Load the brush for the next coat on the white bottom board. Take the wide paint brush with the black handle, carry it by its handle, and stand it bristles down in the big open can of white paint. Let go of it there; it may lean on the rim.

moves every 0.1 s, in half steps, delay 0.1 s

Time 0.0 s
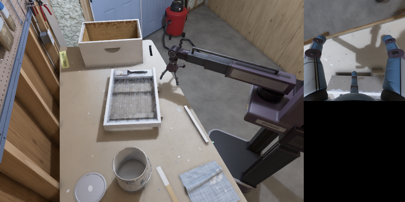C550 R543756528500600500454500411142t500418647i571541647m429541647e565695517

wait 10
R500496500
R500482500e500482500
R500464500e500464500
R500446500e500450500
R500432500e500444500
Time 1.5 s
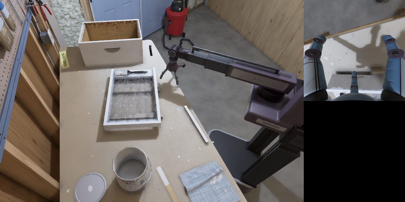C550 R543753528500600500454500411142t500418647i571541647m429541647e565690517

R500430500e500442500
R500430500e500442500
R500430500e500444500
R500432500e500444500
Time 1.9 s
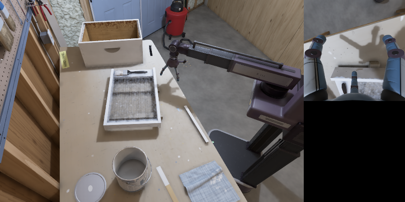C550 R543743528500600500454500411142t500418647i571541647m429541647e565680517

R500440500e500444500
R500456500e500456500
hold
hold
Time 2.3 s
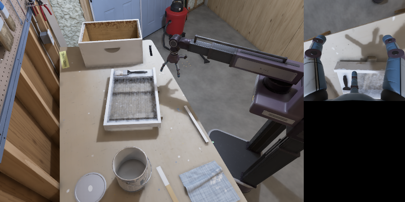C550 R543734528500600500454500411142t500418647i571541647m429541647e565672517

hold
R486500503500494500500t500502500i498499500m502499500
R467500505500486500500t500508500i493496500m507496500
R439500509500474500500t500512500i490494500m510494500
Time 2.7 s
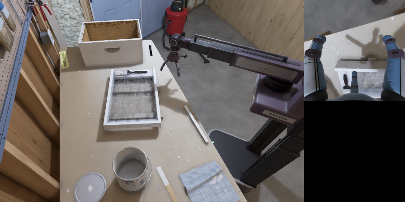C550 R542734528500600500456500410142t500420647i569540647m431540647e564672517

R419500511500464500500t500511500i491495500m509495500
R400500514500460500500t500508500i491495500m509495500
R392500515500458500500t500506500i491495500m509495500
R384500518500460500500t500505500i491495500m509495500
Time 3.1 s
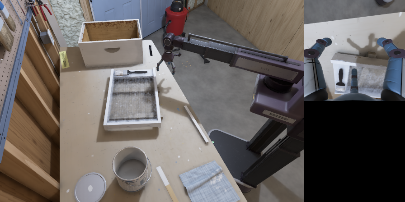C550 R528734530500600500474500403117t500433647i557533647m443533647e549672520

R382500518500462500500t500505500i491495500m509495500
R378500520500466500500t500507500i491495500m509495500
R380500518500470500500t500508500i491494500m509494500
R390500517500480502500t500508500i491495500m509495500
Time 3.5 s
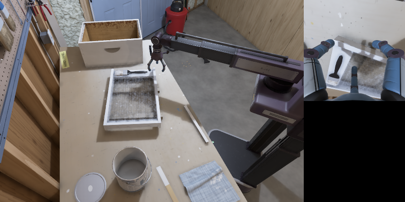C550 R508734533501600500496500400095t500441647i546527647m454527647e528672524

R404500514500488502500t500508500i496498500m504498500
R423498511500494502500t500508500i496498500m503498500
R441498509t500508500
R463500505500498500500t500505499i488493498m512493498
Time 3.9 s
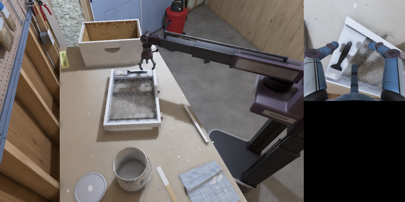C550 R492733536500600500504500400079t500451647i540523647m460523647e514672527

R482500502t500501500i499500500m501499500
Rt500501500i502501500m499501500
hold
hold
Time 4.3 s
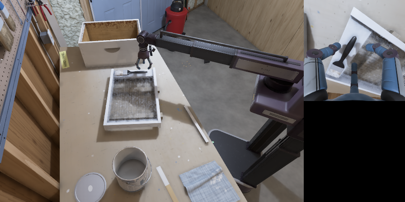C550 R489734536500600500505500400072t500454647i537522647m463521647e512672527

R488500499t500505495i495497493m505497493
R478500500t500509491i491495488m509495488
R470500499500498500500t500509491i496497494m504498494
R472500502i497498494m503498494
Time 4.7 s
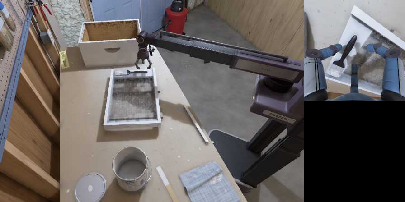C550 R487734536500600500505500400058t500462640i531518638m469518638e509672527

Rt500502497
R492498501t500501498i498499497
Rt500501499i499500500m501500500
Rt500503501i493496497m507496497
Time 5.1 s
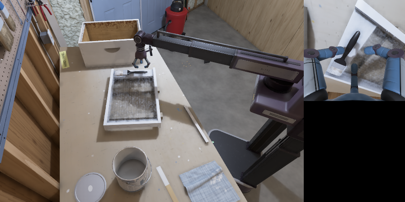C550 R484733536500600500505500400052t500466636i529517635m471517635e507672527

R500500500t500499502i500500499m500500499
Rt500500499i501501500m499501500
R500504500
R500518500m498501501e500518500
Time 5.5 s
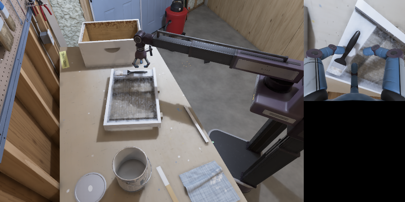C550 R484733536500600500505500400050t500466636i528516634m472516634e507672527

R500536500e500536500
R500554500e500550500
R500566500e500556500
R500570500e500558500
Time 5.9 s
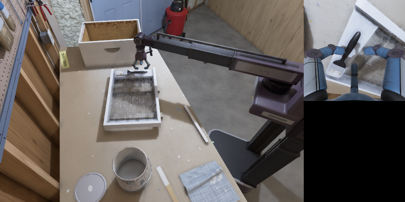C550 R484739536500600500505500400052t500466635i529517635m471517635e507679527

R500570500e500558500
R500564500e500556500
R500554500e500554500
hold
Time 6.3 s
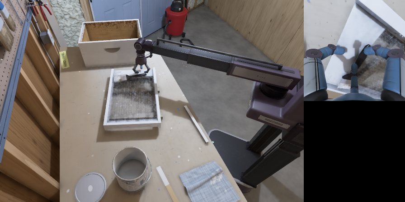C550 R484749536500600500505500400052t500466635i529517635m471517635e507689527

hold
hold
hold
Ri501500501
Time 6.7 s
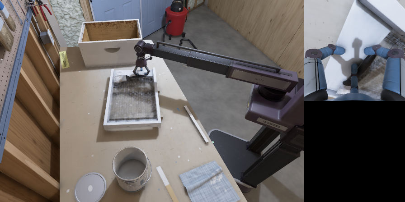C550 R484752536500600500505500400051t500466635i529517634m471517634e507691527

R500490500e500490500
R500474500e500474500
R500458500e500458500
R500450500e500450500
R500458500e500458500
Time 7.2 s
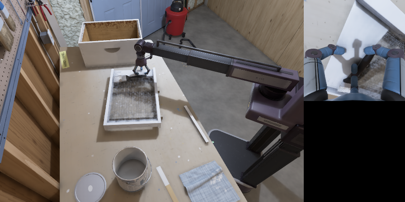C550 R484748536500600500505500400052t500466635i530517635m470517635e507685527

hold
R500490500
hold
hold
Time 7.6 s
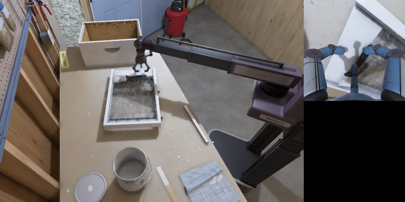C550 R484744536500600500505500400052t500466635i530517635m470517635e507682527

R498500482500496500500
R497500464500490500500
R496500448500486500500
R496500448500486500500
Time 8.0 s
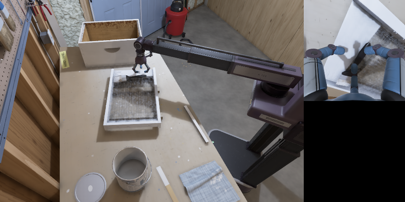C550 R483744532500600500510500400052t500466635i530517635m470517635e507682523

R496500451500486500500
R495500461500488500500
R498500476
R499500488
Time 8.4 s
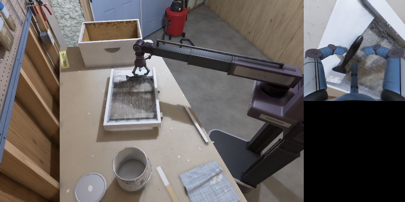C550 R483744525500600500517500401052t500466635i530517635m470517635e506682517

hold
hold
hold
R500504500
R500518500e500518500
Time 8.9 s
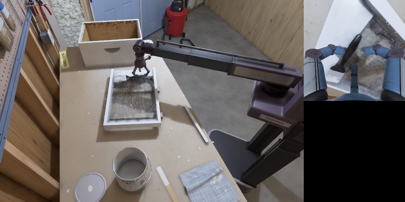C550 R483744524500600500517500401052t500466635i530517635m470517635e506682516

R500536500e500536500
R500548500e500548500
R500548500e500548500
R500534500e500534500
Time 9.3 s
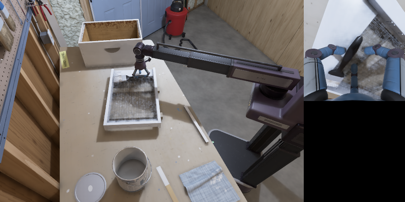C550 R483750524500600500517500401052t500466635i530517635m470517635e506689516

hold
hold
R500500500t500499501
hold
hold
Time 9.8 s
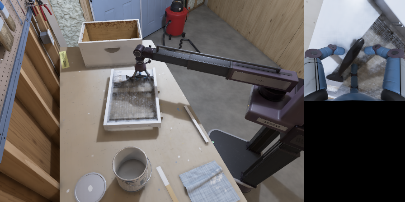C550 R483752524500600500517500401052t500467634i530517635m470517635e506691516

Rt500503499i497498498m503498498
Rt500509499i492496498m508495498
Rt500511499i490494498m511494498
Ri492495499
Rt500505499i491495499m510494499
Rt500504499i499499499m501499499
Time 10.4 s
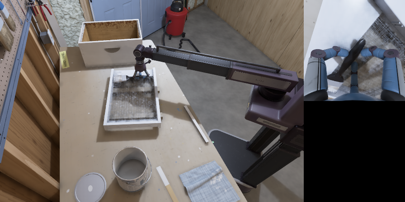C550 R483753524500600500517500401031t500477633i520512633m480512633e506691516

Rt500507497i496497497m504497497
Rt500511495i493495494m507495494
Rt500511494i491493494m510493493
Ri492492494m508493494
Ri491492494m508493494
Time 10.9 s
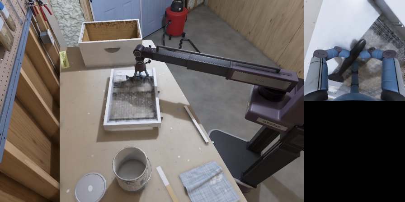C550 R483753524500600500517500401025t500479633i516512632m484512632e506691516

Rt500510495
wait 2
R500498500
R500490500e500490500
R500476500e500478500
R500460500e500460500
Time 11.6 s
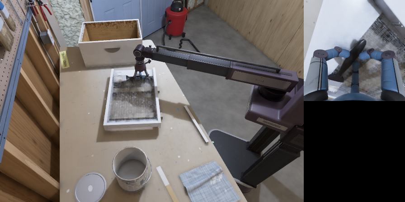C550 R483752524500600500517500401024t500479633i514513631m485512631e506690516

R500444500e500450500
R500430500e502444500
R500428500e502442500
R500428500e502442500
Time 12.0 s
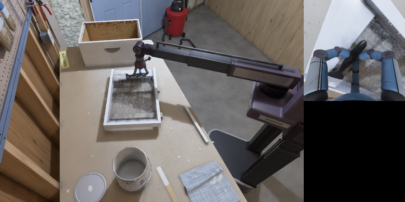C550 R483743524501600500517500401023t500479633i513513631m485512632e506681516

R500428500500500502500e502444500
R500430500e502444500
R500428500e502444500
R500428500e500444500
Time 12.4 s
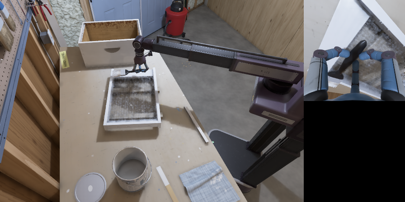C550 R483733524500600500517500401023t500479633i513513631m485512632e506671516

R500432500e500444500
R500440500e500444500
R500456500e500456500
hold
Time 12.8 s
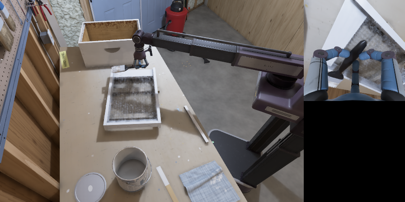C550 R483723524500600500517500401023t500479633i513513631m485512632e506661516

hold
R500500500
hold
hold
R496498482494506501500
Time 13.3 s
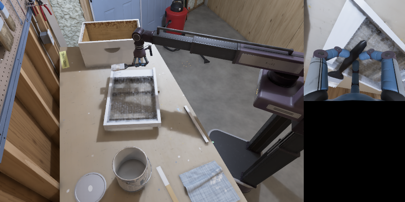C550 R483722524500600500517500401023t500479633i513513631m485512632e506660516

R488498457490512505500
R480498424479522506500
R474496399473528508500
R474492385469532505500
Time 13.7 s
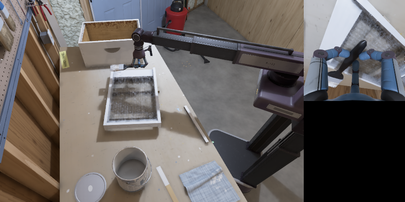C550 R480721516498600493509493401023t500479633i513513631m485512632e505660512

R474488381468534503500
R474484377466534501500
R476482378464534501500
R478478378464532499500
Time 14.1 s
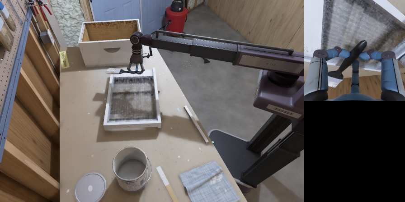C550 R475719495493597475490475404023t500479633i513513630m485512632e504660503

R480476378464530495500
R482472380462530493500
R482470378463530491500
R484466380463528489500
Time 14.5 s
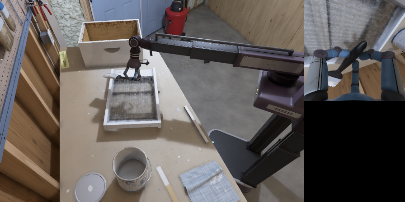C550 R472715474489590457472456415023t500479633i513514630m486512632e503660494

R486464380463528487500
R488460381463526485500
R490460381463524483500
R492456383464522481500
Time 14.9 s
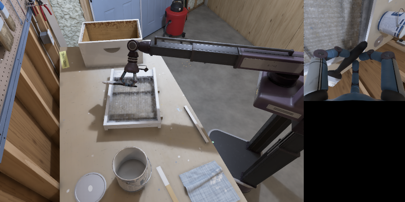C550 R469709453488580441455443432023t500479633i512514630m486512632e501660484

R494454383464522479500
R496452387464520477500
R498450385464518475500
R497448389464516473500
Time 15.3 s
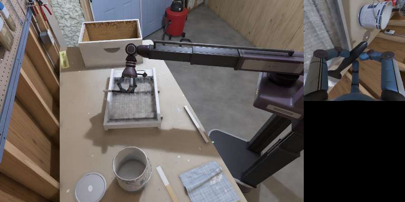C550 R468701432489567426439437452023t500479633i512514630m486512632e499660474

R499446390464516473500
R499446392464514471500t500510494i497490496m506493494
R501444392467512469500
R503444392467510467500
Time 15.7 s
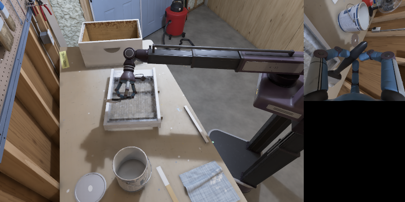C550 R468692413492552415425440471022t500479633i512514630m486512631e497660463

R503442394467508467500
R505442394467506467500
R505440394469504465500
R507440394469502463500
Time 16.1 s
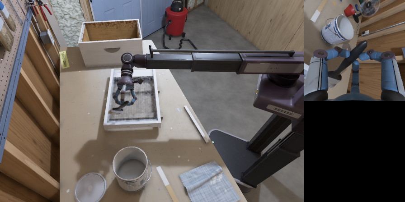C550 R468682395497536407414452485022t500479633i512514630m486512631e495660450

R507440394469500463500
R509440392471498463500
R509440390471496463500
R510440384473492462500
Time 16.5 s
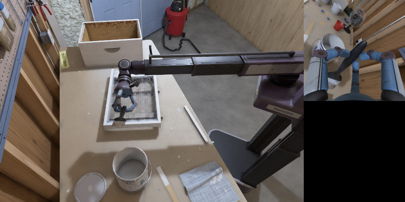C550 R470672376503519402405470492022t500479633i512514630m487512631e493660436

R508442380475490462500i497489495m505493495
R509448374479488466500i496491495
R511456370482486472500
R510472378489486483500
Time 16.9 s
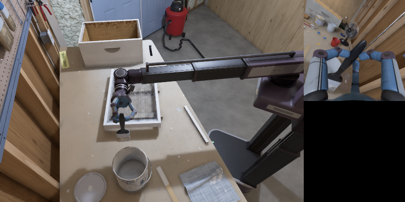C550 R471662356511504401401490489022t500479633i513513631m487512631e489660418

R509484392495488492500
R507494416498490498500
R505498438
R503498464500496500500
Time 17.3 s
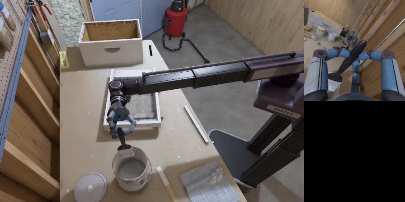C550 R473660338518499402402495482022t500480632i513513631m487512631e486660403

R502500482
hold
hold
hold
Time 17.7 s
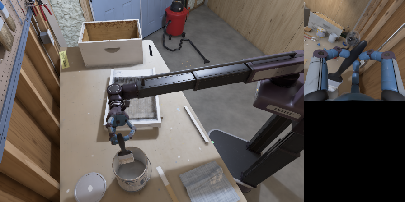C550 R473660334519499402402495481022t500480632i513513631m487512631e486660401

hold
R500506502e500506500
R500518502e500520500
R500536502e500536500
R500552500e500548500
R500566500e500556500
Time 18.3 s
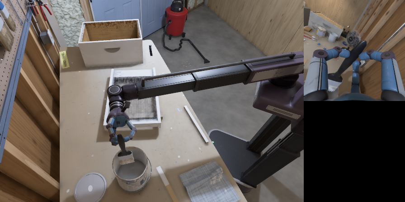C550 R473663335519499402402495481022t500480632i513513631m487512631e486665401

R500570500e500558500
R500568500e500558500
R500562500e500556500
R500562500e500556500
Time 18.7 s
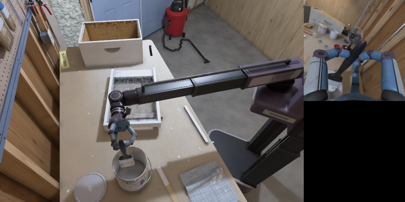C550 R473674334519501402402495481022t500480632i513513631m487512631e485675401

R500562500e500556500
R500564500e500556500
R500562500e500556500
R502560500496500498500e500556500
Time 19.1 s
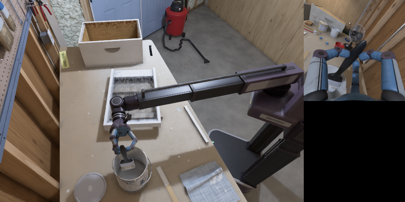C550 R473684334519501402402495481022t500480632i513513631m487512631e485685401

R502556500e500556500
R502548500e500556500
R500532502e498540500
hold
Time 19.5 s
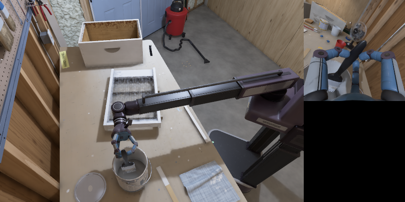C550 R473693334519500402402496481022t500480632i513513631m487512631e486694401

hold
hold
R500500500
hold
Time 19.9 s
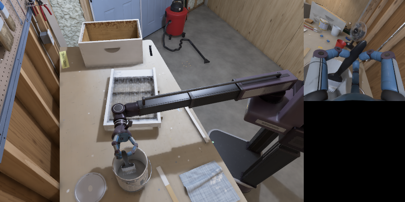C550 R473694335519499402402496481022t500480632i513513631m487512631e486695401

hold
R505510490506500501500
R510522483510500503500
R517536471518498504500
R519544465522498506500
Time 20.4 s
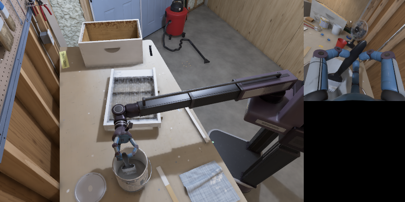C550 R474697333519503402402496481022t500480632i513513631m487512631e486695400

R521552462526498506500
R522554460527500508500
R522556460527500508500
R521556462527500510500
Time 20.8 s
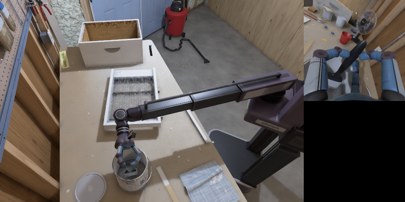C550 R478707325520519404402495479022t500480632i513513631m487512631e490695392

R517550469525498508500
R514544475521498508500
R512534481518498506500
R509526487514500505500
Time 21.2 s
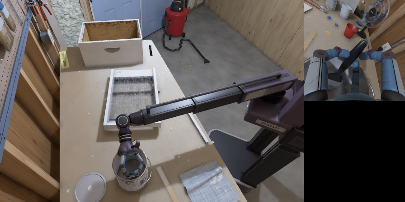C550 R480715320519532407403493477022t500480632i513513631m487512631e492695385

hold
hold
R500502500
hold
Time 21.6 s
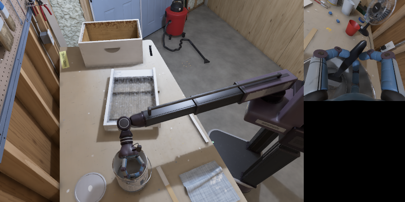C550 R481717320519535408403492477022t500480632i513514631m487512631e493695384

hold
Rt500509495i496492495m505494495
Rt500504497i500494498m500497498
Rt500494501i510500503m491502503
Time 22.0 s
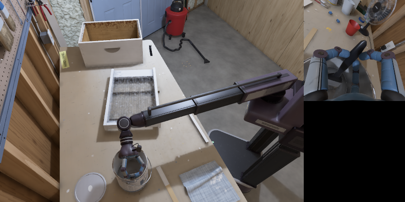C550 R481717319519536408403492477022t500479632i513514631m487512631e493695384

Rt500487503i516504505m484506505
Rt500487504i517506506m483506506
Rt500490503i512504503m489504503
Rt500497501i505501501
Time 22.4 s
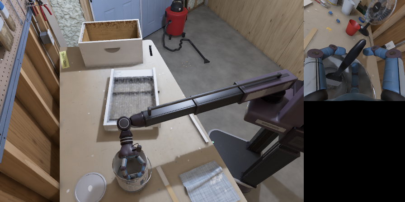C550 R481717320519536408403492477052t500466636i529518636m471518636e493695384

Rm499500500
R500498502t500501499
R499490508494500497500
R496478518488500497500t500498502i501501503m498501503
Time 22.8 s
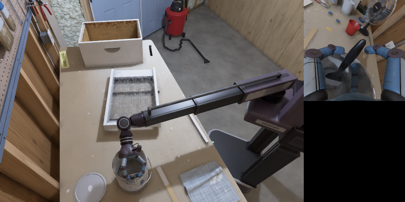C550 R481717320519535408403493477054t500466636i531517636m470518636e493695384

R493460534480500494500t500492509i506504509m493504509
R490444547473500492500t500487511i511507510m489506510
R487434557469500491500t500484508i514508507m486508507
R487430559467500491500t500486503i512507503m489506503
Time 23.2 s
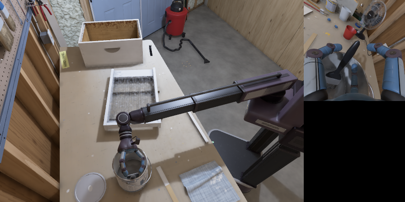C550 R480708326520522404403493478079t500453646i541524646m459524646e491695392

R485432561466500493500
R485434561468500493500
R485442555472500496500
R488454545478500496500
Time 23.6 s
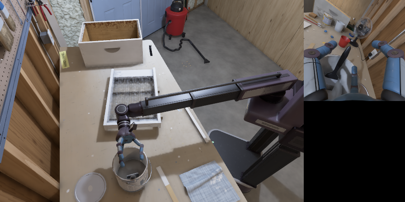C550 R477697337520503402402493480096t500444647i549528647m452528647e489695403

R494472528
hold
R500494504498500500500
hold
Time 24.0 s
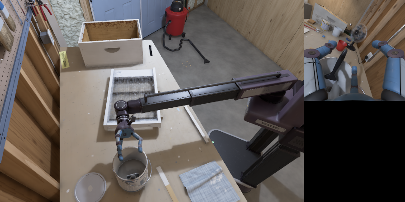C550 R476693340520497402402493480096t500444647i549528647m452528647e488695406

R500498500
hold
hold
hold
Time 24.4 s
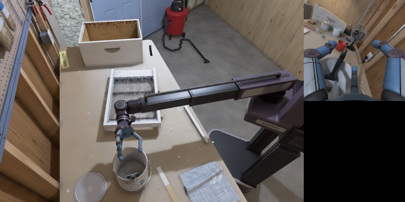C550 R476693340520497402402493480096t500444647i549528647m452528647e488695406

hold
hold
hold
hold
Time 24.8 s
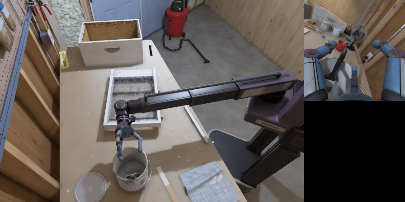C550 R476693340520497402402493480096t500444647i549528647m452528647e488695406

hold
hold
hold
hold
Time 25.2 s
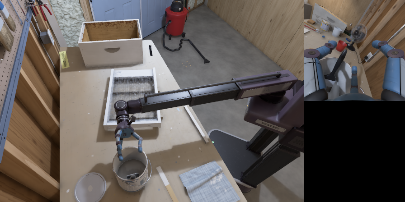C550 R476693340520497402402493480096t500444647i549528647m452528647e488695406

hold
hold
hold
hold
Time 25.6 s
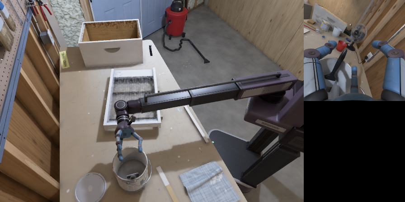C550 R476693340520497402402493480096t500444647i549528647m452528647e488695406

done
